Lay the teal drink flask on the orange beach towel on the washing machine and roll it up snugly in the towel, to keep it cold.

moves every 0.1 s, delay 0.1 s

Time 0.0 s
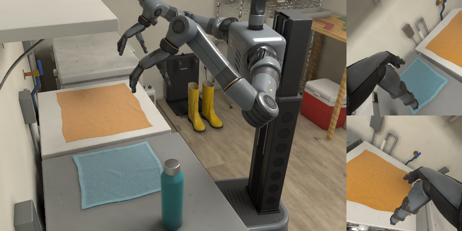C530 R451634637500600501401500486096t517487622i529606624m506607625r482607621e516617713 L481619514499600499599501514096t517513622i529394623m506393625r482393621e568628485

hold
R500503500 L500503500
R500510500e500509500 L500510500e500510500
R500518500e500519500 L500518500e500518500
R500523500e500522500 L500523500e501522500
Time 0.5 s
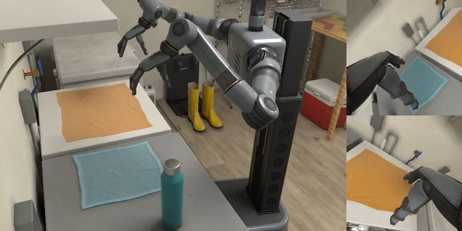C530 R451639637500600501401501486096t517487622i529606623m506607625r482607621e516622713 L481624514499600499599501514096t517513622i529394623m506393625r482393621e568633485

R500523500e501521501 L500523500e501522500
R500519500e500520500 L500519500e500520500
R501512500e499516499 L500512500e498515500
hold
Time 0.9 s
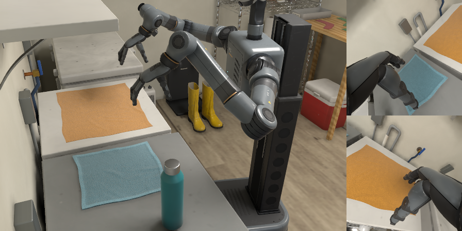C530 R451647637500600501401501486096t517487622i529606623m506607625r482607621e516630713 L480632514499600499599501514096t517513622i529394623m506393625r482393621e568641485

hold
hold
R500501500
hold
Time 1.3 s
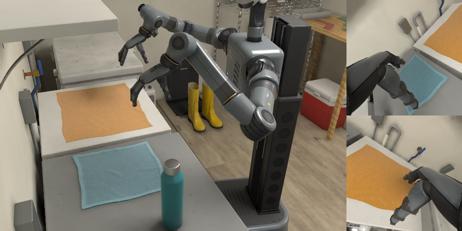C530 R451647637500600501401500486096t517487622i529606623m506607625r482607621e516630713 L481632514499600499599501514096t517513622i529394623m506393625r482393621e568641485

R499500499498502500500 L505503493502499502500
R499499498494508499500 L517508477506495506500
R500498497490513499500 L527512462510492509500
R500497495489515499500 L531514455511491510500
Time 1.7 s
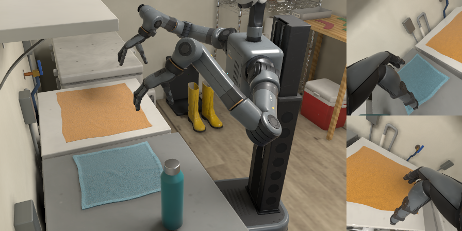C530 R450647636501600492400501497096t517487622i529606623m506607625r482607621e516631713 L486635505491599507598507521096t517513622i529394623m506393625r482393621e578651485

R498497496489515498500 L532515455511491510500
R496498497489515498500 L530515457511491510500
R496499498489515499500 L530515458511491510500
R497498498489515499500 L531515457511491510500
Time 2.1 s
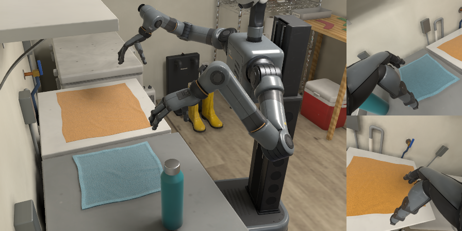C530 R449646633500597475402505519096t517487622i529606623m506607625r482607621e515632712 L500641486473594522592518536096t517513622i529394623m506393625r482393621e592671493

R498497497489515498500 L531516457511491510500
R498497497489515498500 L530516457511491509500
R497498498489515499500 L530516458511491509500
R496498499489515499500 L530516459511491510500
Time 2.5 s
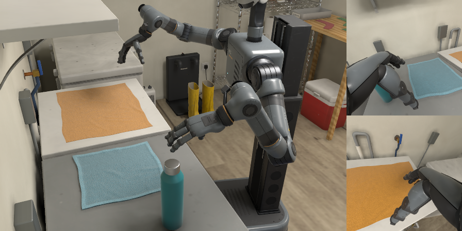C530 R448645632494591460409512540096t517487622i529606623m506607625r482607621e515634712 L513648468456584532582524551096t517513622i529394623m506393625r482393621e598682503

R496497500489514498500e498507497 L530515459511492510500e501515515
R496497500489514498500 L530515458511492510500
R496498499489515499500 L529516458511491510500
R497497499490515499500 L529516459511491510500
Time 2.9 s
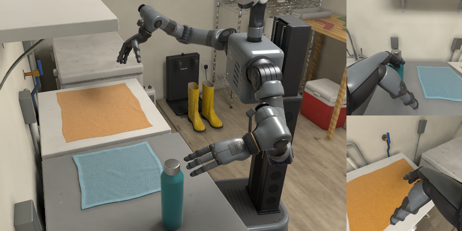C530 R446643631486584447421522557096t517487622i529606623m506607625r482607621e515636711 L525654449439569539571526566096t517513622i529394623m506393625r482393621e599687509

R497497500490515498500 L530515459511491510500
R496497501489515498500 L530515459511491510500
R496497501489515499500 L526516462511491510500
R496497501489514499500 L520516467511491510500
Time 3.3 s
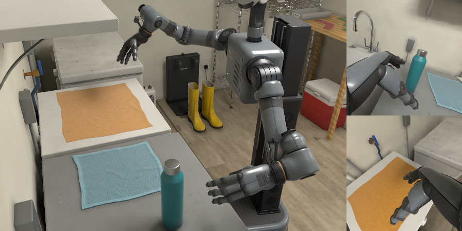C530 R444641631474575439436534569096t517487622i529606623m506607625r482607621e514638710 L538660432424551540557524578096t517513622i529394623m506393625r482393621e598687509

R497498501489514499500 L512515475511491510500
R497498502489515498500 L499514487511490510500
R496498503489515498500 L487514497511490510500
R496498503489515499500 L480513503511491510500
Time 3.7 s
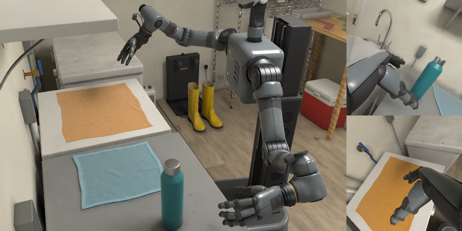C530 R442640631461564434453548574096t517487622i529606623m506607625r482607621e514639709 L538666425412531535542518589096t517513622i529394623m506393625r482393621e594691512

R496498503489515499500e499508497 L477513505512491511500
R497498503489514498500e498508495 L476513506512491511500
R497498503489515498500 L476513507511491510500
R497498503489515499500 L476513507511491510500
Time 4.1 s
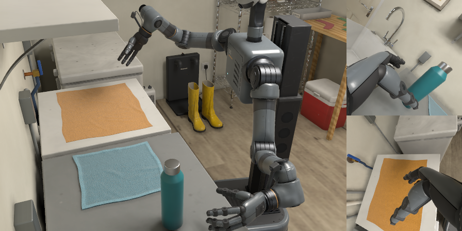C530 R440639633447554435472561574096t517487622i529606623m506607625r482607621e513642708 L527671427404510526527507596096t517513622i529394623m506393625r482393621e585697523

R498498503491512499500 L480510506510492509500
R499499502495506499500 L489505503505496505500
hold
hold
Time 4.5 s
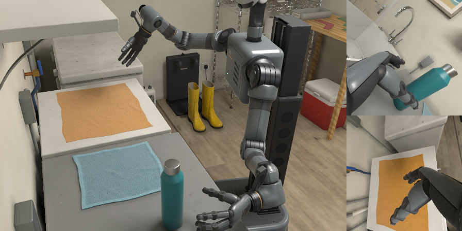C530 R439638634441549436481568571096t517487622i529606623m506607625r482607621e513643707 L522674428402500520520500598096t517513622i529394623m506393625r482393621e579699529

L501500500500500500500
R500500501499503500500 L495499502t500496501i500504501m500504500r500505500
R499500502494509499500 L481498508m500505500
R498499503490513499500 L470498513i500504501m500505500r500505500
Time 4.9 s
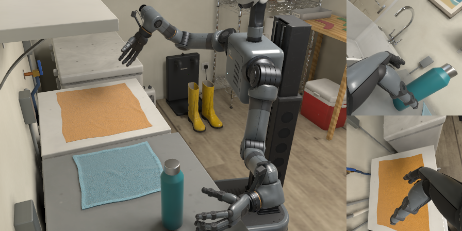C530 R439638634437547438485571569096t517487622i529606623m506607625r482607621e513644707 L518673429402500520520500598096t517510623i529397624m506396625r482397621e578699531

R497499504489514498500 L468499513t500494501i499506500m500505500r500505500e481501511
R498499505489515498500 L471498511t500492501m500505500r500505500
R499499505489515499500 L474499508i500505500m500505500r500505500
R499500504489515499500 L477500505t500496500i500505500m500505500r500505500
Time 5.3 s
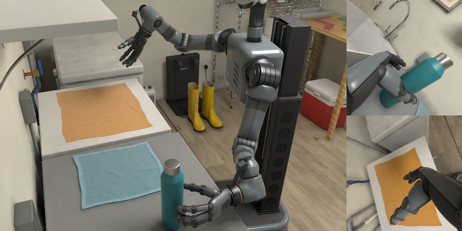C530 R437637636425539447501582558096t517487622i529606623m506607625r482607621e512646706 L505673434402500520520500598083t517502624i528404625m506402625r483403621e571699534

R499500504489515498500 L482500504t500497500i499506500m500505500r500505500
R499499505489515498500e500498501 L488500503t500497500m500505500r500505500
R500500505489515499500e501495503 L494500501t500496500i500505500m500505500r500505500
R501500504491512499500 Li499505500m500505500r500505500
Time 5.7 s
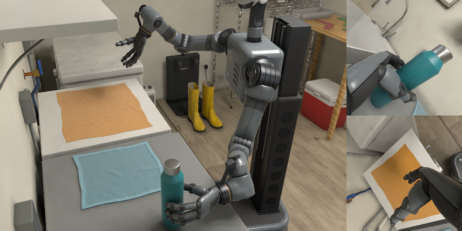C530 R436637639415533459515590541096t517487622i529606623m506607625r482607621e512646705 L499673435402500520520500598073t517498624i528410625m506408624r483409621e568699535

R501500502495506499500 Lt500497500i499505500m500505500r500505500
Lt499496500i500505500m500505500r500505500
Li500505500m500505500r500505500
Lt500497500i500501500m500505500r500505500
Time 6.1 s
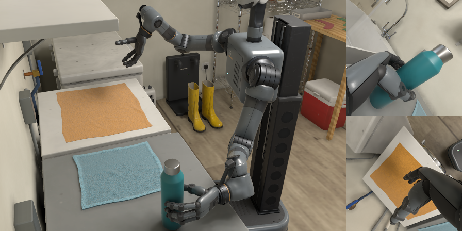C530 R436637639413532463518592536096t517487622i529606623m506607625r482607621e512646705 L500673435402500520520500598063t517495624i527415625m506414625r484414621e568699535

Lt500501500i500499500m500505500r500501500
Lt500498500i500502500m500501500
Lt501486500i499508500m500502500r500502500
Lt501474498i499515499m500505499r500503500
Lt502470496i499516498m500508498r500504500
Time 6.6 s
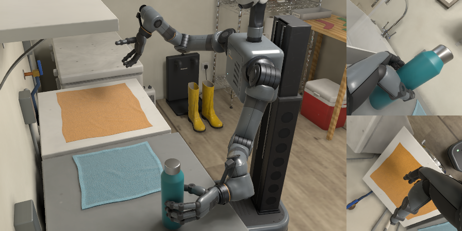C530 R436637639413532463518592536096t517487622i529606623m506607625r482607621e512646705 L500673435402500520520500598060t517493624i527417625m506416625r484416621e568699535

Lr500505500
R502503493498500498500t500504501i500496501m500496500r500496500 L499496501t502470496i499518498m500510499
R508510477494499492500t500509502i499491501m500490500r501490500 L496486504499502499500
R513516465491499487500t500510501i499489501m500488500r501488500e489500484 L490476510497504498500
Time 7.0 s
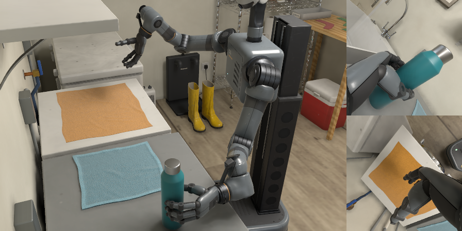C530 R438639634415535461522592532095t517491623i529601625m506603625r482602621e511647703 L499671436402501521521500598059t514492624i527418625m506416625r484415621e568699535

R515518462490500485500t500512501i499488500m500488500r501489500e489493486 L483470517495507496500
R517517465490501484500t500512500i499488500m500488500r501488500e490493487 L478472526493511494500t505470496i499517498
R519517468491502483500t500512500i499488500m500488500r501488500e491494487 L475476531491513494500
R520516470492502483500t500511500i499488500m500488500r501488500e492497486 L474483533490514493500
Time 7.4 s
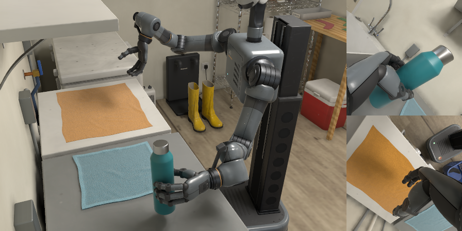C530 R446647618424548457545587519065t517506624i527586625m506587625r484587621e506645696 L490661446407512534535508593059t514492624i527418625m506416625r484415621e566697531

R520514473493503483500t500511500i499488500m500488500r501488500e492497485 L474489534490514493500t506470496
R520514475495505483500t500510500i499489500m500488500r501489500e493501485 L476494534489514493500
R520512478496506483500t500509500i500495500m500495500r500495500e493499485 L479495535489514493500
R519511480496507483500t500502500i500497500m500496500r500496500e494497487 L481495536489514493500
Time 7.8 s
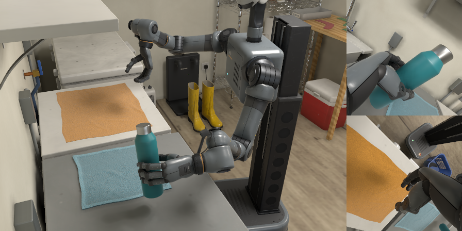C530 R455654607435563457567574508039t517518624i526573625m506574625r485574621e503644689 L479659462418529550556516582059t516492624i527418625m506417625r484416621e566696528

R518509482497508484500t500503500m500498500e495499487 L483496536489514494500
R518509485498508484500t500500499i500498500m500499500e495497488 L485496535489514495500
R517507486499509484500t500507499i500495499m500498499e496497490 L487496535489514494500
R516506487500510485500t499500500i500499500m500499500e496500487 L488495535489514494500
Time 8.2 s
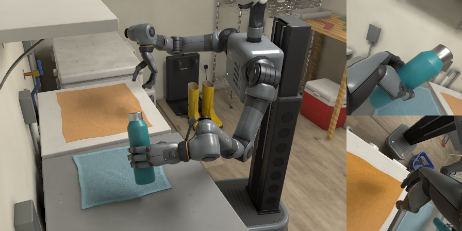C530 R463659599447577463583555495035t517520623i526571625m506572624r485573621e501643684 L472659478434545559573522564059t516493624i527418625m506417625r484416621e565694525

R515505489501510485500t500504500i500498500m500498500 L490495535489515495500
R514505490501510485500t500499500i500502500m500500501 L492496534489515496500
R513503491501511486500i500502500m500501500e497495492 L493495532488514496500
R511502492502512486500t500499500m500501500e497492494 L494495532488514496500
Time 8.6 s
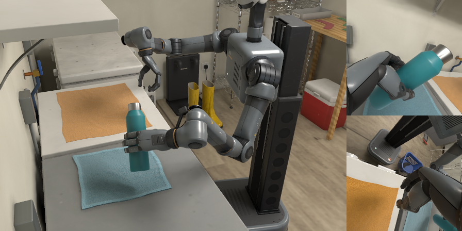C530 R469661595460588473592536482033t517522623i526571624m506572625r485572621e499643679 L468659492451561563587526542059t516493624i527418625m506417625r484416621e564692522

R509501493503513487500e498499491 L496495531488514496500
R509501493503513487500e498503489 L497496530488514496500
R508499493503513488500e499502491 L497496528488514497500
R506499494503513488500 L498496527488514497500
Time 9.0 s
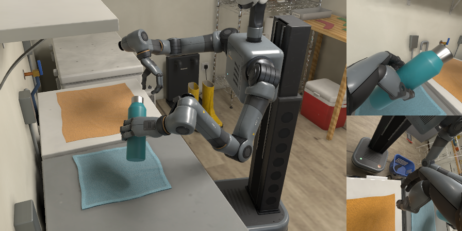C530 R473662592474595484592519464034t517522623i526572625m506572625r485572621e498642674 L466659506469575559595526518059t517493624i527418625m506417625r484416621e561689518

R505498495504513488500 L499496526488514497500
R504497495504514489500 L500496525488514498500
R502496495504514490500 L499496524488514498500
R501496495504514490500 L499496522488514498500
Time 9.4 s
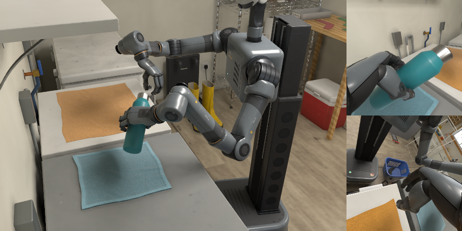C530 R475661589489599494584506446034t517522623i526572625m506572625r485572621e498642671 L466658516484586548597523492059t517493624i527418625m506417625r484416621e558684514

R500496495504515490500 L498496520488514499500
R500496496503513491500 L498496516489512499500
L499496508
hold
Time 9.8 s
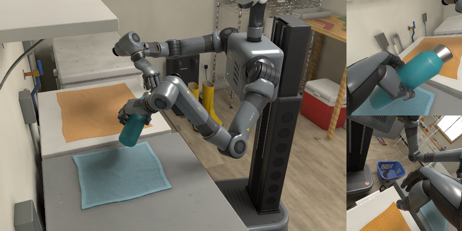C530 R475660588501600500574499433034t517522623i526572625m506572625r485572621e498642669 L465658523492593537595518474059t517493624i527418625m506417625r484417621e554680512

hold
R501499500501500500500
hold
L501497501
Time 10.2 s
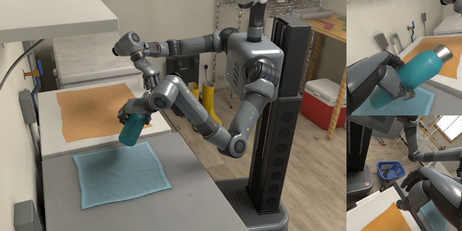C530 R475660588501600500574500433034t517522623i526572625m506572625r485572621e498642668 L465658522492592538595518474059t517493624i527418625m506417625r484417621e554680512

hold
hold
hold
B502500494
B506500481
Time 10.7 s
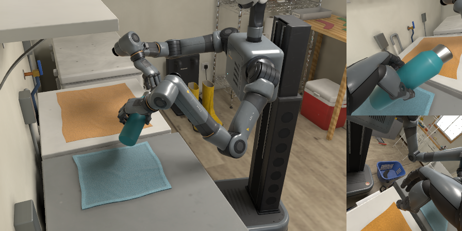C530 R475660588501600500574500433034t517522623i526572625m506572625r485572621e497642669 L465658523492592538595519474059t517493624i527418625m506417625r484417621e554680512

R500500502 L500497502 B510500464
B515499449
R498501504 L498498504 B518499439
R499500503 L499498503499501500500 B520499433
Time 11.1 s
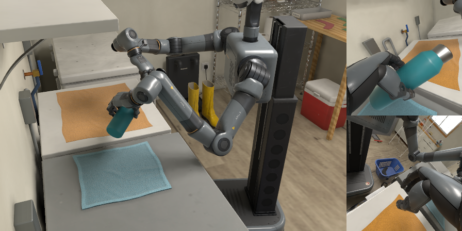C530 R467660605501600500564500423034t517522623i526572625m506572625r485572621e500642682 L448658542498592539590519461059t517493624i527418625m506417625r484417621e534680519

L501497501 B521499430
B522499430
R502499501 Lt502470495i499517498 B520499434
B518499441
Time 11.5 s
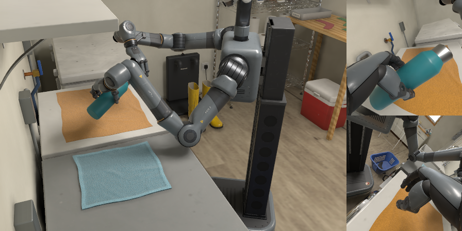C530 R459660633501600500546500411034t517522623i526572625m506572625r485572621e508642700 L427658575506592538580518442059t517493624i527418625m506417625r484417621e507680534

B515499452
R502498499500500501500 B511499466
R502499497 L502497497 B506500482
R502499497 L502497496
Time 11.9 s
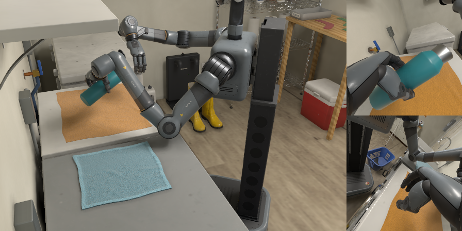C530 R457660649500600500536500407034t517522623i526572625m506572625r485572621e514642710 L419658595510593536573518434059t517493624i527418625m506417625r484417621e494680545

R502499497 L502497496
hold
L501497500
L500497501500499500500
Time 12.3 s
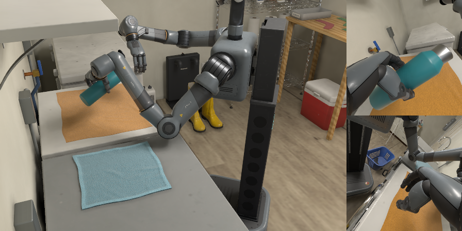C530 R457660647500600500536500407034t517522623i526572625m506572625r485572621e513642709 L419658593510592537573518434059t517493624i527418625m506417625r484417621e494680544

hold
L502497500500500500500
L502497499
hold
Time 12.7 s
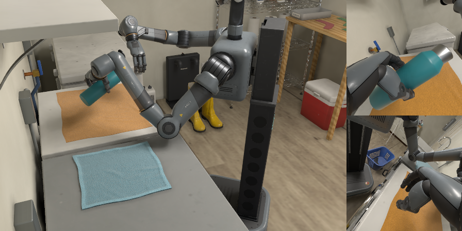C530 R457660647500600500536500407034t517522623i526572625m506572625r485572621e513642709 L419658593510592537573518435059t517493624i527418625m506417625r484417621e494680544

hold
Le501498493
Le503492480
Le505486468
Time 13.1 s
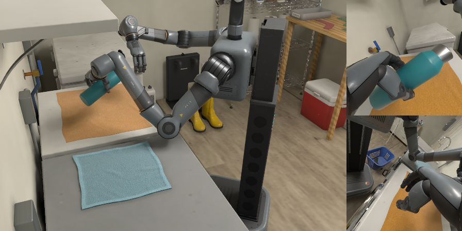C530 R457660648500600500536500407034t517522623i526572625m506572625r485572621e513642710 L419658594510592537573518434059t517493624i527418625m506417625r484417621e495679540

Le505482466
Le505480468
Le505478470
Le505477472
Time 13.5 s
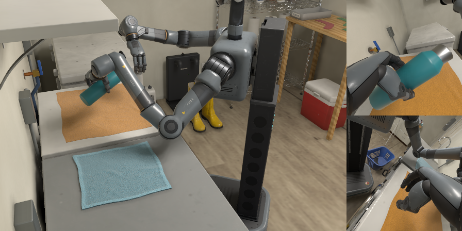C530 R457660648500600500536500407034t517522623i526572625m506572625r485572621e513642710 L419658594510593537573518434059t517493624i527418625m506417625r484417621e497670526

Le504482480
hold
hold
hold
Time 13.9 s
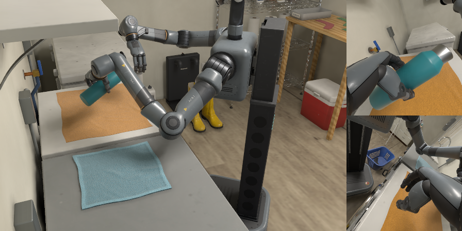C530 R457660648500600500536500407034t517522623i526572625m506572625r485572621e513642710 L419658594510592537573518434059t517493624i527418625m506417625r484417621e498666521

L497504508496505502500
L494511516492510505500
L492514520490512506500
L492514520490513505500
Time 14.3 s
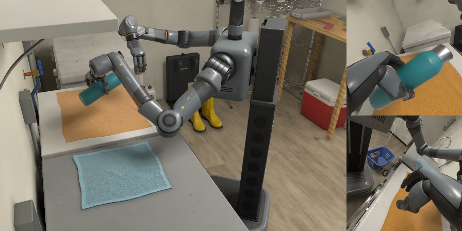C530 R457660647500600500536500407034t517522623i526572625m506572625r485572621e513642710 L417663599509596526564515424059t517493624i527418625m506417625r484417621e493664525

L493513519491513505500
L493513519491512506500
L493514518491512506500
L493515518491512505500
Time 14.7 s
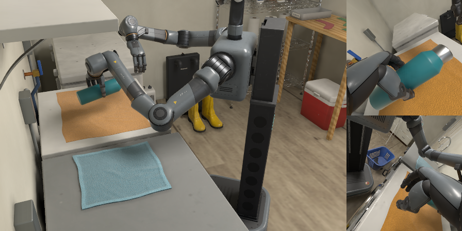C530 R457660648500600500536500407034t517522623i526572625m506572625r485572621e513642710 L413671607505599511547507412059t517493624i527418625m506417625r484417621e486662532

L494517516492510504500
L496518513494508504500
L498521508497505503500
L500523504498503502500
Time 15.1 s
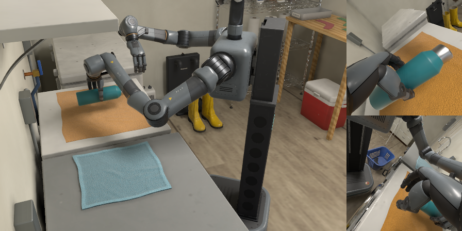C530 R457660648500600500536500407034t517522623i526572625m506572625r485572621e513642710 L410680612500600501535501406059t517492624i527418625m506417625r484417621e483662537

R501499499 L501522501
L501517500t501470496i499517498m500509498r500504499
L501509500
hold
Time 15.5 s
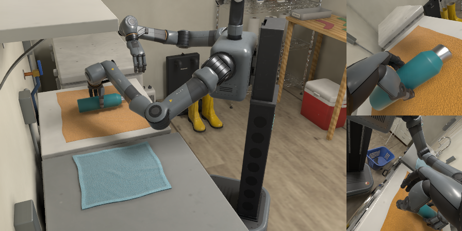C530 R457660647500600500536500407034t517522623i526572625m506572625r485572621e513642709 L410689612500600500534500406059t516493624i527417625m506417625r484417621e485665538

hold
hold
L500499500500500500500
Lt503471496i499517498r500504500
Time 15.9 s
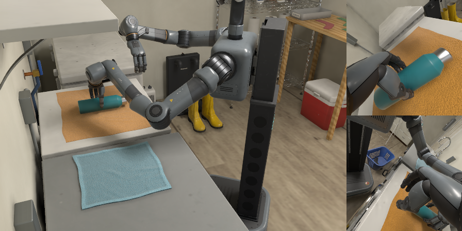C530 R457660648500600500536500407034t517522623i526572625m506572625r485572621e513642709 L410687613499600501534501406057t515491624i527418625m506417624r484418620e485664538

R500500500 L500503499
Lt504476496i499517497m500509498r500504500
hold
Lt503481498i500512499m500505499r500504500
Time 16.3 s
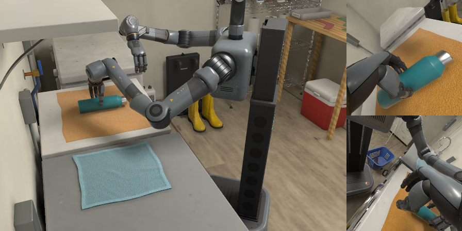C530 R458659647500600500536500407034t517522623i526572625m506572625r485572621e513642710 L410684613498600501534502406047t516485623i526422624m506421623r485422620e484664538

Lt501487499i500507500m500502501r500502500
Lt501494500i500503500m500500501
L500515498t501497500i500502500r500501500
Lt500499500i500501500
Lt500499500i500501500m500500499r500499500
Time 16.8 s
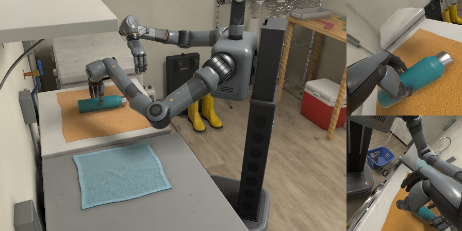C530 R458659647500600500536500407034t517522623i526572625m506572625r485572621e513642710 L410684613497600501534502406048t516486623i526421624m506420624r485423621e484664538

Lt500501500i500499500m500499499
Lt500501500i500499500m500499500r500498500
Lt500501500i500499500m500498500r500498500
Lt501504500i500496500m500495501r499494500
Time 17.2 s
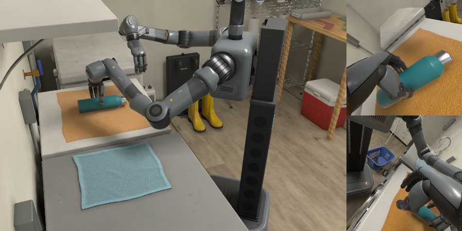C530 R458660648500600500536500407034t517522623i526572625m506572625r485572621e513642710 L410686613498600502534502406055t516489623i527418624m506418623r484419620e484664538

Lt501510500i501490500m500488501r499488500
Lt501513500i501487500m500485501r499485500
Lt501512500m500491500r499491500
Lt500504500i500497500m500499500r500497500
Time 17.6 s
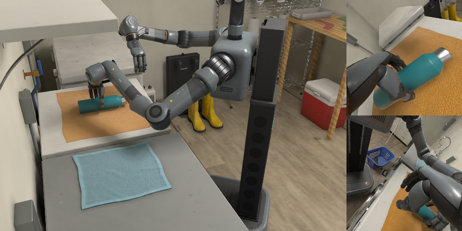C530 R457660647500600500536500407034t517522623i526572625m506572625r485572621e513642710 L410688612499600501534501406079t517500623i528406624m506404624r483406621e485665537

Lt500499500i500501500r500501500
L500498500t500496500i500502500
L500489499500500499500r500501500
L500478499
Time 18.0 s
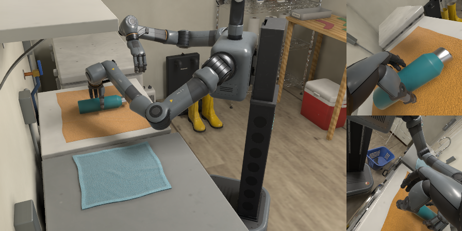C530 R457660647500600500536500407034t517522623i526572625m506572625r485572621e513642710 L410687612500600500534501406079t517501623i528406624m506405624r483405621e484664538

L500469499
L501466500
L501477500
L500492500
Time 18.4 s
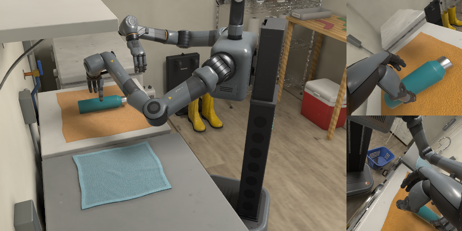C530 R457660647500600500536500407034t517522623i526572625m506572625r485572621e513642710 L410674612500600501534501406078t517500623i528406624m506406624r483406621e481659538

hold
hold
hold
hold
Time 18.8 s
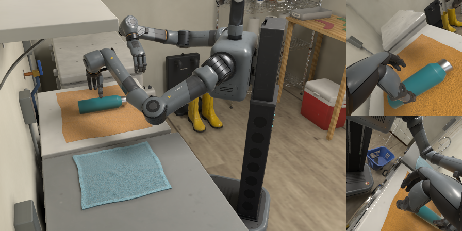C530 R457660648500600500536500407034t517522623i526572625m506572625r485572621e513642710 L410673612500600501534500406078t517500623i528406624m506406624r483406621e481659538

hold
L499501500
hold
L500500500
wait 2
R501503488 L498500488500492500500t500493500i499507500m500506500r501507500
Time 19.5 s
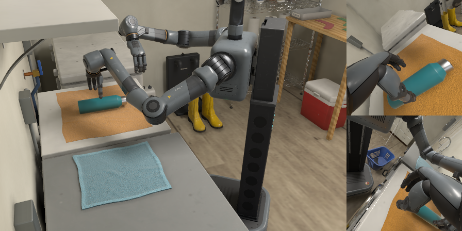C530 R457660648500600500536500407034t517522623i526572625m506572625r485572621e513642710 L410674612500600501534500406078t517500623i528406624m506406624r483406621e481659538

R503506475 L496500475500485500500t500487500i499513500m500511500r501512500
R504507469 L495500469500483500500t500487500i499514500m500512500r501513500
R504507469 L495500470500482500500t500488500i499513500m500512500r501512500
R503508471 L495500472499482500500t500489500i499511500m500512500r501512500
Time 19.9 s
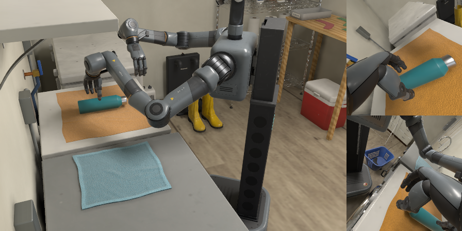C530 R458662637500600500536500407034t517522623i526572625m506572625r485572621e511643705 L408674602500600501553501415054t517488623i527419624m506417625r484418621e486660530

R503508472 L495500473499483500500i500505500m500507500r500505500
R503507472 L495500472500483500500t500498500i500504500m500505500r500505500
R504507471 L495500471500483500500t500498500m500503500
R504507470 L495501471499483500500t500499500m500501500
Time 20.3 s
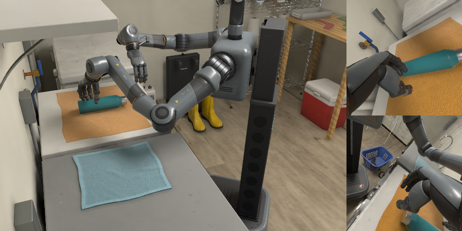C530 R460666625500600500536500407034t517522623i526572625m506572625r485572621e508644698 L406674589500600501574500433037t517480623i526427624m506426625r485426621e492660524

R503508470 L495502472499482500500t500491498i500505499m500503499
R503510470 L494504473500482500500t500499500i500500501m500501500
R503511468 L494506473500483500500t500494500i500503500m500503500
R503514466 L493509473499483500500t500503501i500498501m500500501
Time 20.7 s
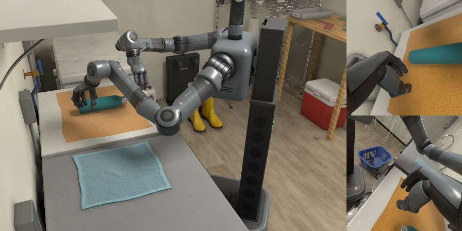C530 R461670611500600500536500407034t517522623i526572625m506572625r485572621e506645690 L404675577500600500589500455031t517476623i526429625m506428624r485428621e496661520

R502515464 L493510474499483500500i500499500
R502516463 L493511474500483500500
R502517463 L493510474500483500500m500499500
R502518463e500506471 L493511475499483500500
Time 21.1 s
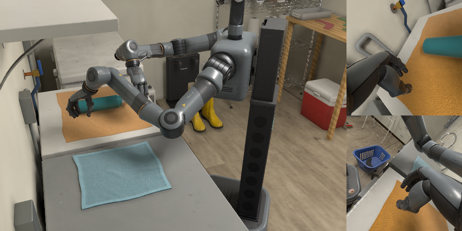C530 R462676595500600500536500407034t517522623i526572625m506572625r485572621e504646678 L401680565500600500598500480033t517478623i526428625m506429625r485428621e499662518

R502518464e501505471 L493511475499483500500
R502518469e500499476 L493513477500483500500
R502519474e499494482 L494515480500484500500
R501522483e500496489 L496520486499486500500
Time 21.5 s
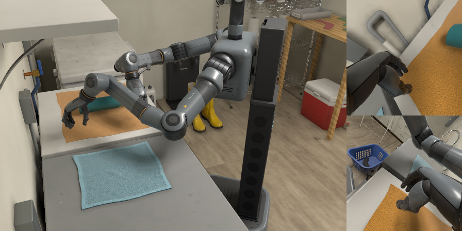C530 R463685580500600501536500407034t517522623i526572625m506572625r485572621e504646667 L397685554500600500600500506033t517478623i526428625m506428625r485428621e500664518

R500522491e501501494 L498522492499489500500
R500513497e501502498 L500515497500494500500
L500505500500498500500
R501500501 L500499500
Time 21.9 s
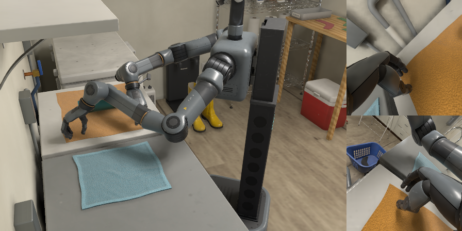C530 R463692576500600500536500407034t517522623i526572625m506572625r485572621e504646665 L397692551500600500598500519033t517478623i526428625m506428625r485428621e501666519

hold
R500501501500501500500 L500501500
R499506503 L497506500
R498511506499501499500 L494511499
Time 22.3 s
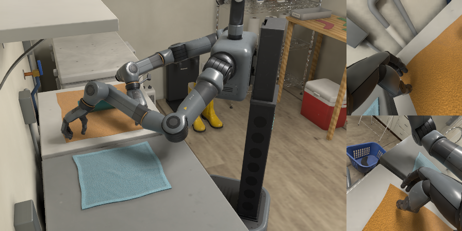C530 R463693577500600500536500407034t517522623i526572625m506572625r485572621e504647666 L396693551500600500598500519033t517478623i526428625m506428625r485428621e501667519

R498509505 L495509499
R500505502500500500500 L498505500
R501503499 L500505500
R500503499
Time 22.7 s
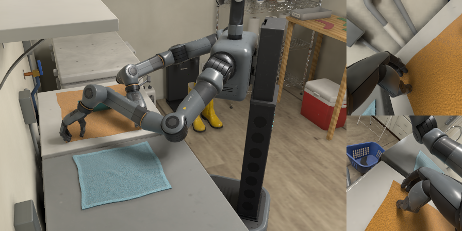C530 R463696578500600500535500406034t517522623i526572625m506572625r485572621e505648667 L395695551500600500598500519033t517478623i526429625m506429624r485428621e500667520

R499504500 Li500498500
R499504500 Lm500499500
hold
Lm500498500
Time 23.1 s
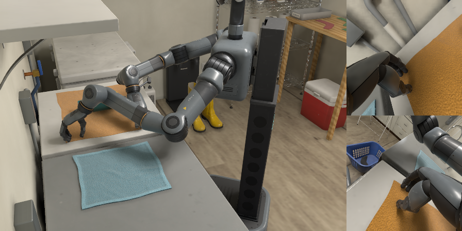C530 R463697578500600500535500406034t517521623i526572625m506572625r485572621e505648666 L395695551499600500598501519033t517478623i526429624m506428624r485428621e500667520

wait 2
R499503501t500504500i500495500m500495500r500495500 L501504500t500496500i500503500m500504500r500504500
R498503502 L502505501i500504500
R498503503t500504500m500495500r500494500 L503505501t500496500r500504500
R498504503t500504500i500495500m500495500r500494500 L504505501t500496500i500504500m500504500r500504500
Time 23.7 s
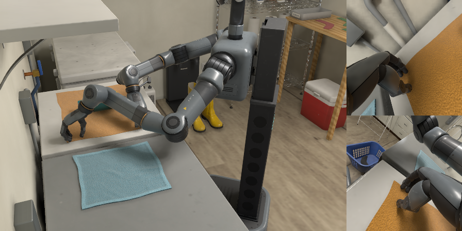C530 R463697579500600500535500406027t517524623i525568625m506567625r486568621e505648667 L395695551499600500598501519027t517475623i525432624m506431624r485431621e501667520

R498504503i500495500m500495500r500494500 L504505500t500496500i500504500m500504500r500504500
R498504504t500503500m500495500r501494500 L503505500t500497500m500504500r500504500
R498504504t500503500i500495500m500495500r501494500 L503505500t500497500i500504500m500504500r500504500
R497503504t500503500i500495500m500495500r501494500 L503506501t500497500i500504500m500504500r500504500
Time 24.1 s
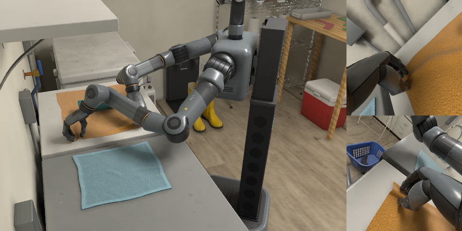C530 R462697580500600499535499406017t517529623i525563625m506562625r486560621e505649668 L397695551499600500598501519018t517470623i525435624m506436624r486436621e502668519

R497504504m500495500r501494500 L504506501m500504500r500504500
R498504504t500503501i500495500m500495500r501494500 L504505501t500497500i500504500m500504500r500504500
R498504504t500503501i500495500m500495500r501494500 L504505500i500504500m500504500r500504500
R498504504t500503501i500495500m500495500r501494499 L503506500t500498500m500504500r500504500
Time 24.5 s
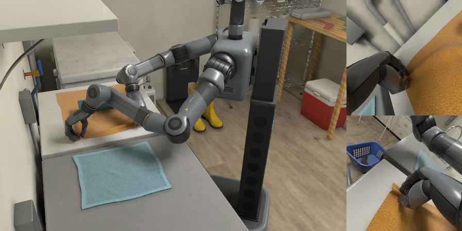C530 R462697581500600499535499406006t517533623i524557625m506555625r487553621e505649669 L398695552499600500598501519009t517466623i525440624m506441624r486441621e503668519

R498504503t500504500i500495500m500495500r500494499 Lt500498500i500504500m500504500r500504500
Rt500504500i500495500m500495500 Lt500498501m500504501r500504500
Rt500504500i500495500m500495500r500498500 L501505500t500498501i500503501m500504501r500505500
Rt500505500i500495499 Lt500497500i500504500m500504500r500505500
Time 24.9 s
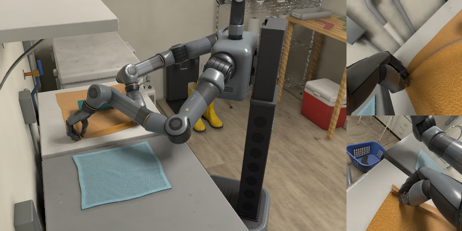C530 R462697582500600499535499406000t517537624i524552625m506550625r487548621e505649669 L399695552499600500598501519002t517464624i524444625m506446625r487446621e503668519

Rt500504500 Lt500495500i500505500m500505500r500505500
Rt501513496i499492497m500496498 Lt500495500i499506500m500505500r500505500
Rt503524490i499486494m500492496 Lt500495500m500504500
Rt505532485i498480491m500489494 Lt500498499i500505499m500501499
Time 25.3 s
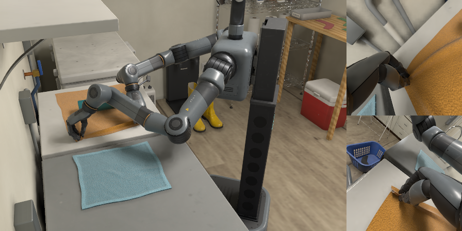C530 R462696582500600499535499406000t516537624i524551625m506550625r487548621e505649669 L399695552499600500598501519000t517463625i524447626m506450625r487452621e503668519

Lt501485495i499509497m500505498
Lt503474490i499515494m500508496
Rt505532485 Lt504466485i498519491m500511495
hold
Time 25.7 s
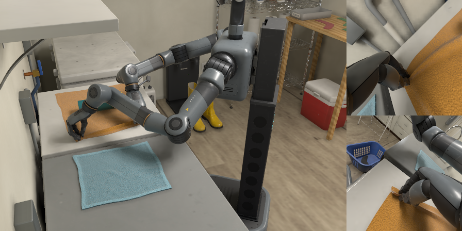C530 R462697582500600499535499406000t516538624i524550625m506550625r487548621e505649669 L399695552499600500598501519000t517461624i524448625m506451625r487452621e503668519

hold
hold
R497490505 L498491505
R495476510500501499500 L496475510499500500500
R495468512 L494464513499501502500
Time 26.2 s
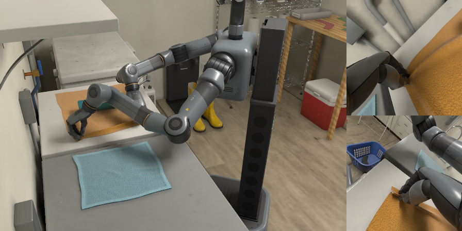C530 R461693583500600500535500406000t516538624i524550625m506550625r487548621e504647671 L398692553500600500598500519000t517460624i524447626m506451625r487452621e501667519

R497467513500501500500 L496462515
R496467513500502500500 L495463517499502502500
R495470515499502499500 L493467518498502503500
R493473518499503499500 L492470521498502503500
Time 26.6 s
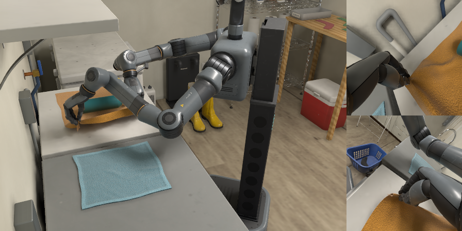C530 R459679589501600499533499405000t516538624i524550625m506550625r487548621e503641676 L396676560497600498599504517000t517460624i524447626m506451625r487452621e494662523

R492474521499503499500 L492471524498502503500
R492475523499504499500 L492471525498503504500
R492477523499504499500 L491474526498503504500
R491481525499504499500 L490479529498503505500
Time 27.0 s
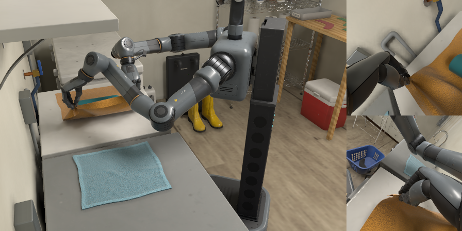C530 R455668598502600497527497404000t516538624i524550625m506550625r487548621e503636683 L392663570491600495599509513000t517460624i524447626m506451625r487452621e486658529

R489484528498504499500 L489484532498504505500
R489488531498505499500 L488487533497504505500
R489491531498505499500 L488489535497503506500
R489494531498505499500 L488492535497504506500
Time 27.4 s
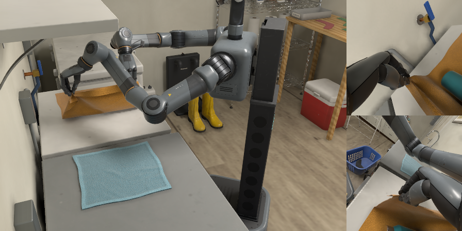C530 R451661610503600494521494402000t516538624i524550625m506550625r487548621e504635691 L386656584484598491598517507000t517460624i524447626m506451625r487452621e479655539

R489498531499506498500 L488496535497504506500
R488503531499506498500 L488502534497504506500e492497518
R488508531498506499500 L488508535497504507500e494500518
R489512530498506499500 L488512534497504507500e495502519
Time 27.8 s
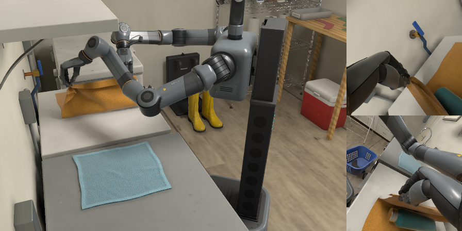C530 R445661624504600491512491401000t516538624i524550625m506550625r487548621e507637698 L381656599475596488597525501000t517460624i524447626m506451625r487452621e475653548

R490515528498506499500 L489515533497504506500
R491519526499505499500 L490519529498504506500
R492524523499504499500 L491523526498504506500
R492527520499503499500 L492528523498503505500
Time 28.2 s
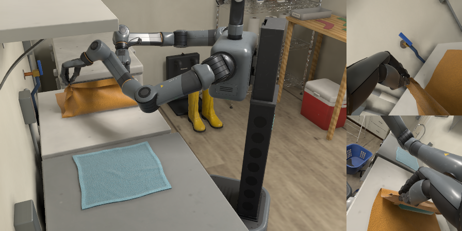C530 R441668636505599488504488401000t516538624i524550625m506550625r487548621e510641703 L376663613466593486594534494000t517460624i524447626m506451625r487452621e474656556

R493528518500502499500 L492531520498502503500
R494529516500501500500 L494534515499501502500
R495528514 L495535512500501502500
R497526509 L496534508
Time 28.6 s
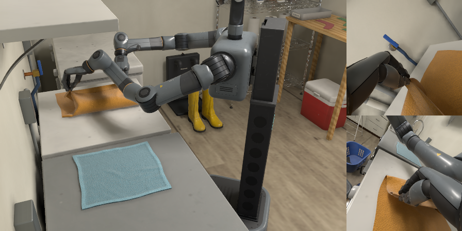C530 R438681644505599487501487401000t516538624i524550625m506550625r487549621e511646704 L373677622462591484592537490000t517460624i524447626m506451625r487452621e475660562

R499524505 L497531505
R500524502 L498529503e503506504
R500521501 L499525502
R500513500 L500514499
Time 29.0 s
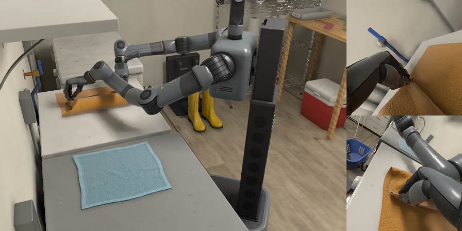C530 R437691646505599487502487401000t516538624i524550625m506550625r487549621e512649703 L371690625461591485592538490000t517460624i524447626m506451625r487452621e476663565

L500505498
R501500499
hold
hold
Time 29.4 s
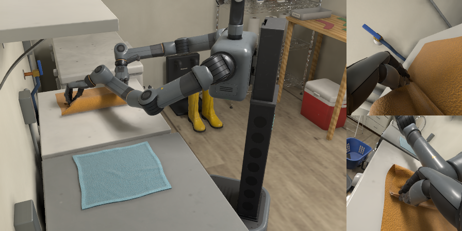C530 R437693646505599487502487401000t516538624i524550625m506550625r487549621e512650702 L371692625461591485592538490000t517460624i524447626m506451625r487452621e477664565

Rt504528488i499486494m500492496r500502501 Lt504472487i499518492m500508495r500498500
Rt502505498i501509502m500512501r499513502 Lt502489494i500502498m500496498r499489501
Rt501474501i503533502m500533502r497538501 Lt500511499i501485500m500484501r498479501
Rt501460500i504539501m500543499r496541499 Lt500521500i502480500m500473502r498477500
Rt500460500i503536498m500534498 Lt500526501i502481500m500478500r499485500
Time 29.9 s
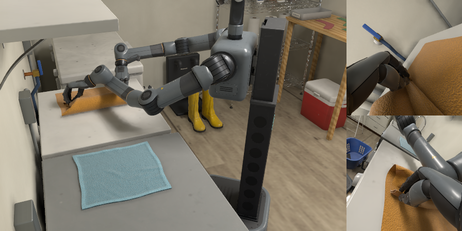C530 R437693646505599487502487401039t517520625i526575627m506577627r485580624e512650703 L371692624461591485592538490014t517467623i525437625m506437626r486434622e477664565

Rt500478498m500519497 Lt500516500i501488499r499491499
Rm500509498r499506499 Lt500506500m500497498r500495500
Rm500502499
Rm500501500 L500500500
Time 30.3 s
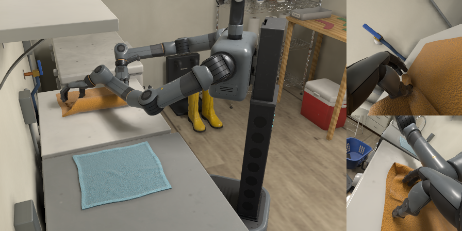C530 R437693646505599487501487401080t517499624i528595625m506596624r483595621e512650703 L371692624461591485592538490040t517482623i526425624m506424624r485425621e476664565

hold
Lt500501500
hold
Rm500499500
R500499500 L500500500
L500499500
R500499500
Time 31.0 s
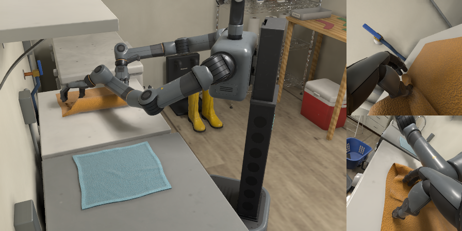C530 R437693646505599487502487401080t517498623i528595625m506595624r483595621e512650703 L371692624461591485592538490041t517482623i526425624m506425624r485425621e476664565

R500495502 L500493500
R500486505 L500482501500502500500
R500477509 L502472501500506499500t500499500
R502471514500501500500 L506467497501510498500
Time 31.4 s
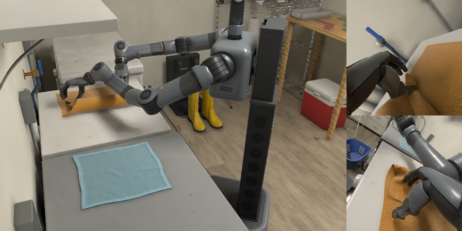C530 R437687648505599487501487401080t517498623i528595625m506595624r483595621e512647704 L371685625461591486592537486041t517482623i526425624m506425624r485425621e476662563

R503469519500502500500 L513471491502513498500
R505470525501504500500 L523480484502516498500e507497456
R506472530502506500500e512491522 L531487480502518497500
R508475534503509500500e516493525 L536492479502518497500
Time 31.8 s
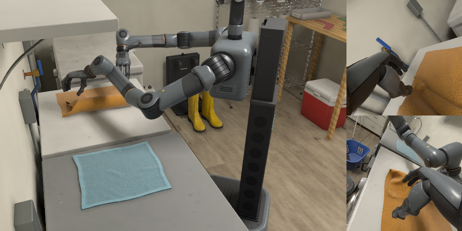C530 R438674659504599488495489401080t517498623i528595625m506595624r483595621e515642712 L381676619462593498587535466040t517481623i526425624m506425624r485425621e479660546

R508478537504511500500 L538496479502518497500
R508480539504513500500 L538498478502518497500
R508481539504513500500 L538498478502519497500
R508481539504513501500 L539498477502519496500
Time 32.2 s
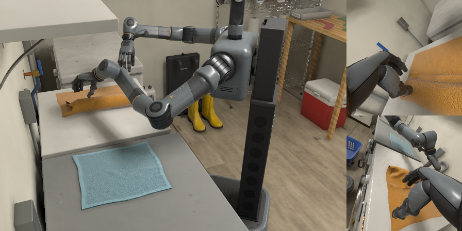C530 R442665676502600494477494403080t517498623i528595625m506595624r483595621e524638724 L397674610466594510576533444040t517481623i526425624m506425624r485425621e489657525

R508480539504513501500 L539498477502518496500
R508480539504513500500 L539498478502518497500
R506484531503510500500 L531498483502515497500
R503492515502505500500 L515499491e511481487
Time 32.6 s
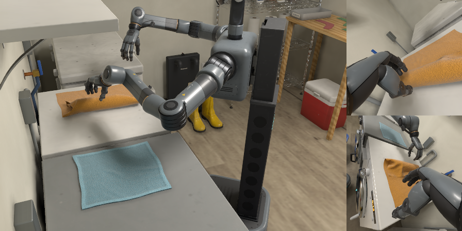C530 R445657692500600499460499409080t517498623i528595625m506595624r483595621e532633732 L414673602474594520560532427040t517481623i526425624m506425624r485425621e501645509

R500499504 Le503493496
L499501500
hold
Lt503499500i500497500
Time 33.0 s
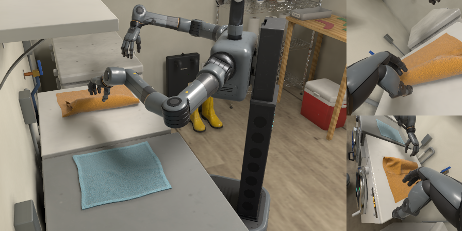C530 R445657693500600500459500409080t517498623i528595625m506595624r483595621e533633732 L415673601475595520560532426040t517481623i526425624m506425624r485425621e502644508

Lt526486499i502484500m500491502r500496500
L500500500500501500500t548465488i504462494m500469502r498481501
Lt550445471i505447482m500444493r496461496
Lt525435457i505453477m500435477r495447485
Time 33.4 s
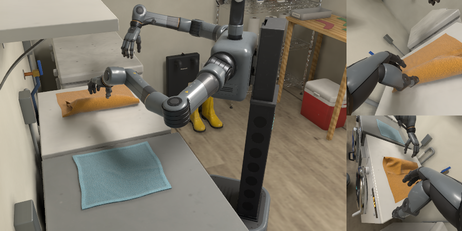C530 R445657693500600500459500409080t517498623i528595625m506595624r483595621e533633732 L415673601475595521559532426044t563453614i530389620m506395627r483406622e502643508

L500500500t494444460i504470478m500459481r496456481
Lt484466476i502486487r497470480
Lt487486491i501495494m500491491
Lt494496498m500493493r499493492
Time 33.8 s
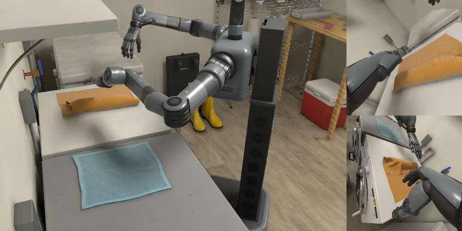C530 R445656693500600500459500409080t517498623i528595625m506595624r483595621e533633732 L415673601475595521559532426026t561398575i533360600m506352607r478359601e502643508

L500508499i500497496
L501526497t499499499r500498498
L501539495500501500500t499499500
L501542495
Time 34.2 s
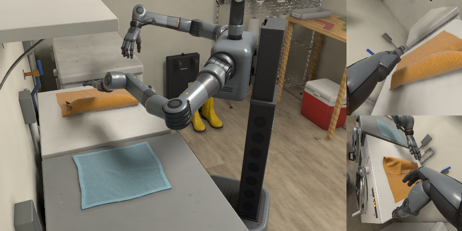C530 R445656693500600500459500409080t517498623i528595625m506595624r483595621e533633732 L415683600476595521559531425027t559397574i533360600m506347601r478355597e503647508

L501535497501501501500t499500500
L501526499t501500500
L501517500500500500500t499500500
L501510499t500499500
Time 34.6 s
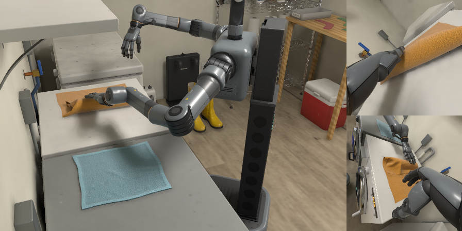C530 R445656693500600500459500409080t517498623i528595625m506595624r483595621e533633732 L415694600475594522558533425028t559397574i533357597m506347601r478356597e505653509

hold
Li500500499
Lt496498500i500503502m500501501
Lt499499500i500501499r500501501
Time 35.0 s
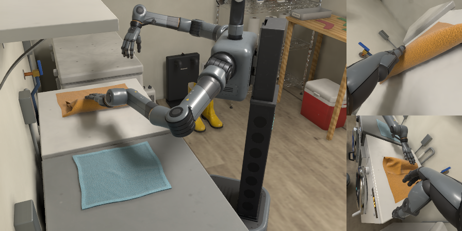C530 R445656693500600500459500409080t517498623i528595625m506595624r483595621e533633732 L415695600474594523558534426030t560398574i533356596m506346601r478355596e506653509

Lt493497501i500503502
L500505501t496499500i500501499m500501501
L500505503497500498500t499500500i500500498
L499505506496500497500i500500497m500501501
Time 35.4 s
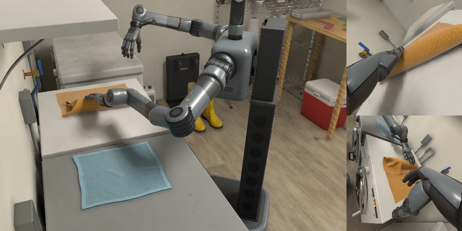C530 R445656693500600500459500409080t517498623i528595625m506595624r483595621e533633732 L415695600474594523558534426028t555396574i533356596m506347601r478355596e505654509

L497505512i500499496
L494505518i500499495m500502502
L492504525i500500499m500502503r500503504
L490505529t499500500i500502504m500500501r500504505
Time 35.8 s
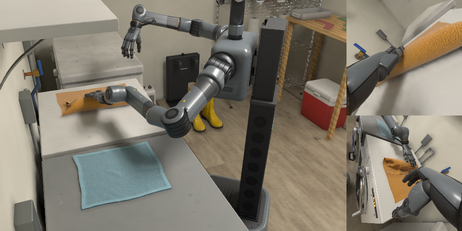C530 R445656693500600500459500409080t517498623i528595625m506595624r483595621e533633732 L413695608475595521558532425028t558397574i534355591m506348602r478355595e500658515

L489505531t500500501i500502504m500499500
L489505531498500499500i500502504
L489504531t501500501m500498497r500499499
L489504531i500500501m500498497
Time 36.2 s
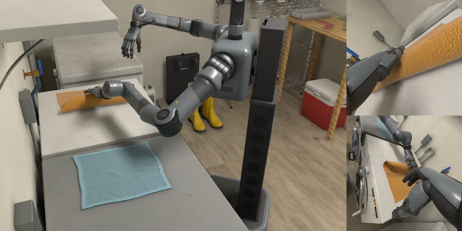C530 R445656693500600500459500409080t517498623i528595625m506595624r483595621e533633732 L408696621476595521558531425028t559397574i533358596m506347602r478357599e492664526

L489505531t501501500
L489504531m500498498
L489504531t499500500
L490504531
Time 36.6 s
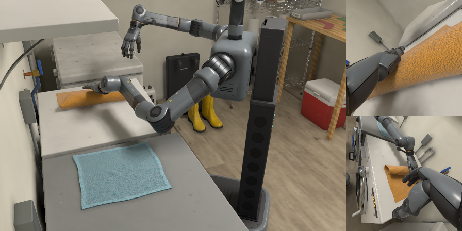C530 R445656693500600500459500409080t517498623i528595625m506595624r483595621e533633732 L403696635477595520558530425029t558397574i533357597m506346601r478356598e486667539

L490505531m500499498
L490505529m500500499
L492503525m500501501
L494502519
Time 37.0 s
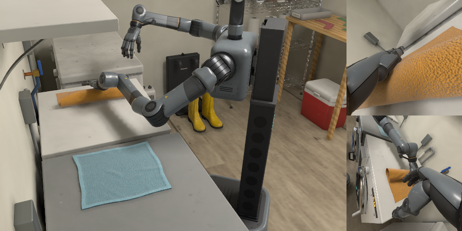C530 R445657693500600500459500409080t517498623i528595625m506595624r483595621e533633732 L399698647477595520559530425029t557397574i533357597m506346600r478356598e481668551

L496502512
L498501506
hold
hold
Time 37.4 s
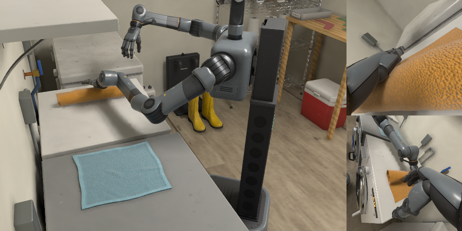C530 R445656693500600500459500409080t517498623i528595625m506595624r483595621e533633732 L398698651477595520558530425028t557397574i533357597m506347601r478356598e480668554

L500499500
L500494499
L501487496t501500500
L503479489
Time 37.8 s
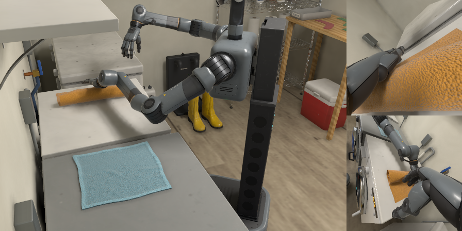C530 R445657693500600500459500409080t517498623i528595625m506595624r483595621e533633732 L398696650477595520558530425028t558397574i533357597m506347601r478356598e480667553

L505475480
L508476468501500501500
L510481459502500501500t499500500
L513494454
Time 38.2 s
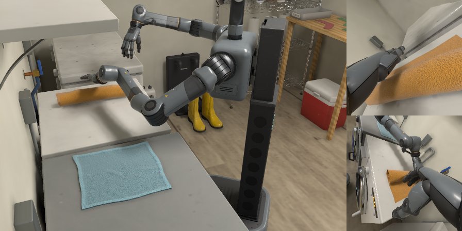C530 R445657693500600500459500409080t517498623i528595625m506595624r483595621e533633732 L401686637475594521558532425028t558397574i533357597m506347601r478356598e483664540

L515505456
L510507472
hold
hold
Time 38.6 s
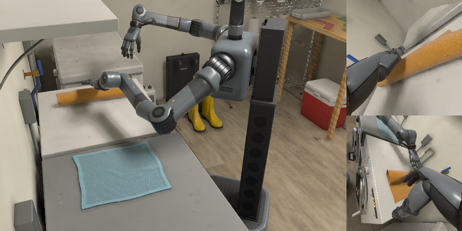C530 R445656693500600500459500409080t517498623i528595625m506595624r483595621e533633732 L406687625475594522558533425028t558397574i533357597m506347601r478356598e489663529

hold
hold
hold
L500500499
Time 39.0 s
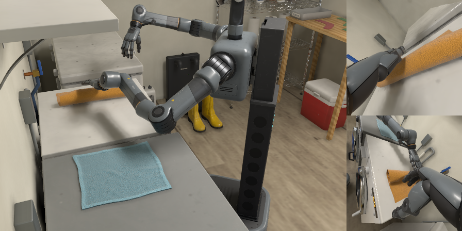C530 R445656693500600500459500409080t517498623i528595625m506595624r483595621e533633732 L405688625476595521558532425028t558397574i533357597m506347601r478356598e489663529

R500500500 L500500499
hold
hold
L500501499
L502508498500498500500
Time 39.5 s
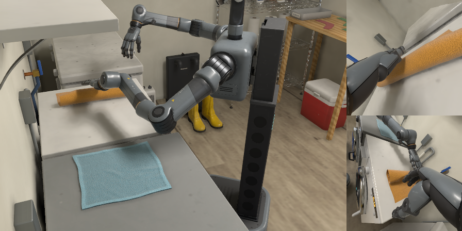C530 R445656693500600500459500409080t517498623i528595625m506595624r483595621e533633732 L405688625476595521558532425028t558397574i533357597m506347601r478356598e489663529

L504516497500497500500
L504518498500498500500
L502514500
L500508500
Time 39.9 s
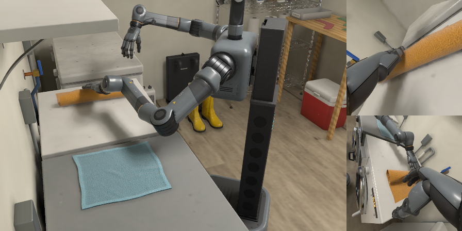C530 R445656693500600500459500409080t517498623i528595625m506595624r483595621e533633732 L407694624475595521560532427029t558397574i533357596m506347601r478356597e492667529

L500506499
L500505499
Li500502503m500502502
Li500503503
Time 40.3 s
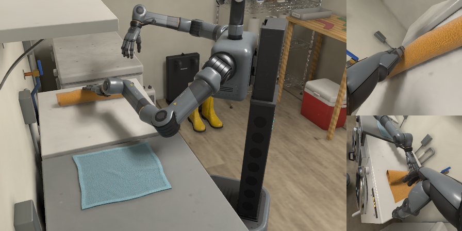C530 R445656693500600500459500409080t517498623i528595625m506595624r483595621e533633732 L407695624474594522560533427030t558397574i534355594m506345600r478355596e492667529

Lm500503503r500502502
L500504500
L499505502i500504504m500503503r500502502
L498505505498499498500r500502502
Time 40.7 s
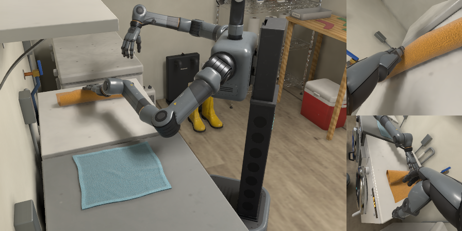C530 R445656693500600500459500409080t517498623i528595625m506595624r483595621e533633732 L406695624474594522560534427029t558397574i533356595m506346600r478355596e492668529

L497505510498499497500m500503503
L495506515i500503504m500503504r500503502
L491506522m500502503r500503503
L489506529r500504504
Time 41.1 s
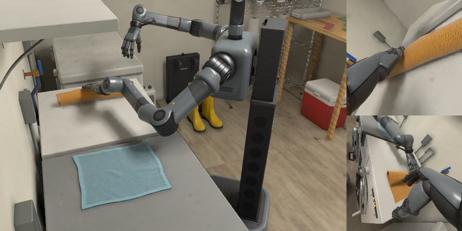C530 R445656693500600500459500409080t517498623i528595625m506595624r483595621e533633732 L405695630474594521561533428027t558397574i533359598m506348603r478354594e489669536

L487506532t499499500i500499499m500499499r500504505
L487506532i500498498m500498498
L487505532t500499500r500500501
L487504532r500498498
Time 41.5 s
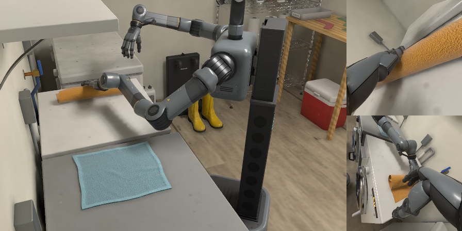C530 R445656693500600500459500409080t517498623i528595625m506595624r483595621e533633732 L399696644476595521561532427027t559397574i533358597m506348602r478358600e482669550

L486505533t501501500m500500499
L486505533t498500501r500498498
L487504533t497499501r500499499
L487505532t496498501
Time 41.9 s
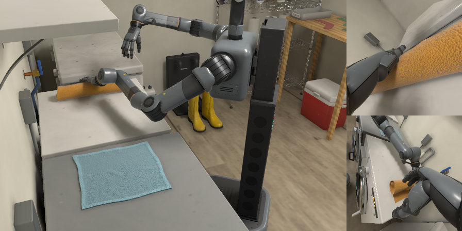C530 R445656693500600500459500409080t517498623i528595625m506595624r483595621e533633732 L394696658476595521561531427029t561398574i533357597m506348602r478356597e478666565

L487506532
L488506532t499500500
L490505527t499500500
L492503521t499500500
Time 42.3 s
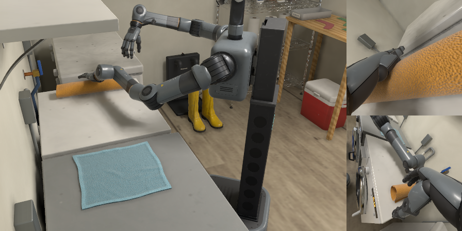C530 R445656693500600500459500409080t517498623i528595625m506595624r483595621e533633732 L388698672476595520561531427028t558397574i533358597m506347601r478356597e476661582

L494503515
L496502509500500501500
hold
L499501501
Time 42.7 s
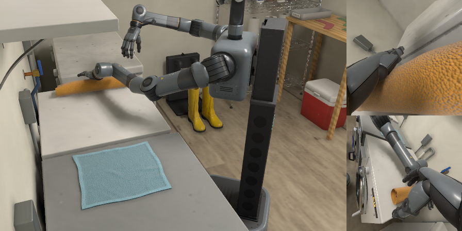C530 R445656693500600500459500409080t517498623i528595625m506595624r483595621e533633732 L386699677476595520561530427028t557397574i533358597m506347601r478356597e477658588

Lt501500500
L500501500
hold
L500496499
L500490498
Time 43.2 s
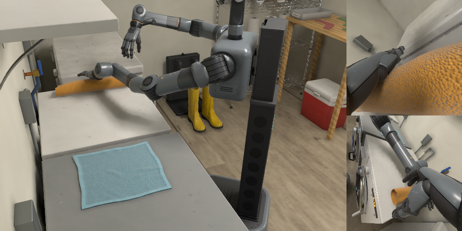C530 R445656693500600500459500409080t517498623i528595625m506595624r483595621e533633732 L386698677476595520561531427028t558397574i533358597m506347601r478356597e477658588

L502481495
L506474492
L513470486
L522469480
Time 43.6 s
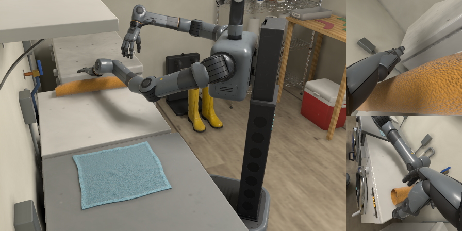C530 R445657693500600500459500409080t517498623i528595625m506595624r483595621e533633732 L388690675475595520561531427028t558397574i533358597m506347601r478356597e475659580

L527469474
L530470471
L532475470
L534480468e506504460
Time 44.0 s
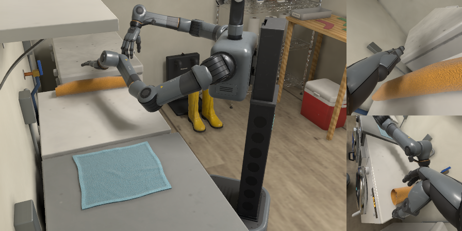C530 R445656693500600500459500409080t517498623i528595625m506595624r483595621e533633732 L400676663475595520561532427028t558397574i533358597m506347601r478356597e476663562

L535482467
L535483466
L535484465
L535484466
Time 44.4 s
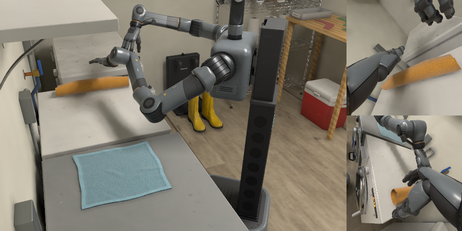C530 R445656693500600500459500409080t517498623i528595625m506595624r483595621e533633732 L416669649475595520561532428028t558397574i533358597m506347601r478356597e482665545

L525489477
L510496491
L501500499
hold
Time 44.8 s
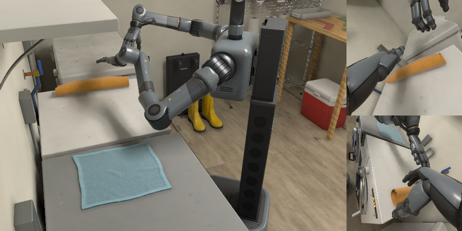C530 R445656693500600500459500409080t517498623i528595625m506595624r483595621e533633732 L424665641475595520561531427028t558397574i533358597m506347601r478356597e484665539

hold
hold
hold
hold
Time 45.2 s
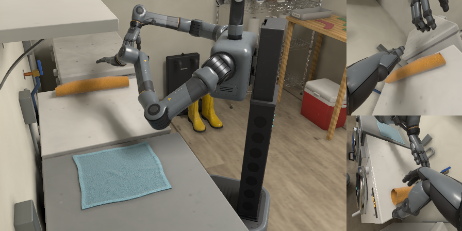C530 R445656693500600500459500409080t517498623i528595625m506595624r483595621e533633732 L424665641476595520561531427028t558397574i533358597m506347601r478356597e484665539

hold
hold
hold
hold
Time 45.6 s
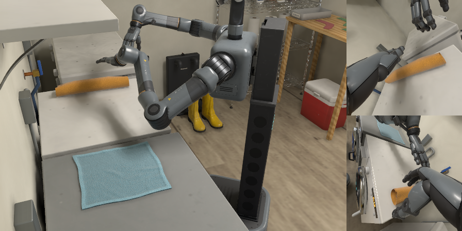C530 R445657693500600500459500409080t517498623i528595625m506595624r483595621e533633732 L424665641476595520561531427028t558397574i533358597m506347601r478356597e484665539

hold
hold
hold
hold
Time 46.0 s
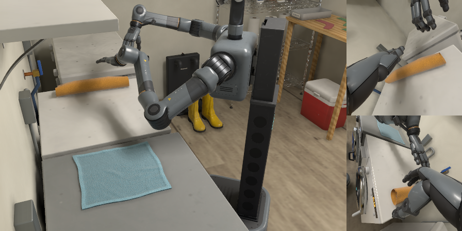C530 R445657693500600500459500409080t517498623i528595625m506595624r483595621e533633732 L424665641476595520561531427028t558397574i533358597m506347601r478356597e484665539

hold
hold
hold
hold
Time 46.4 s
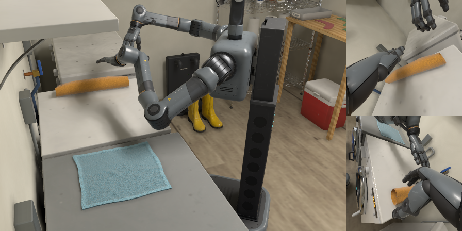C530 R445657693500600500459500409080t517498623i528595625m506595624r483595621e533633732 L424665641476595520561531427028t558397574i533358597m506347601r478356597e484665539

done
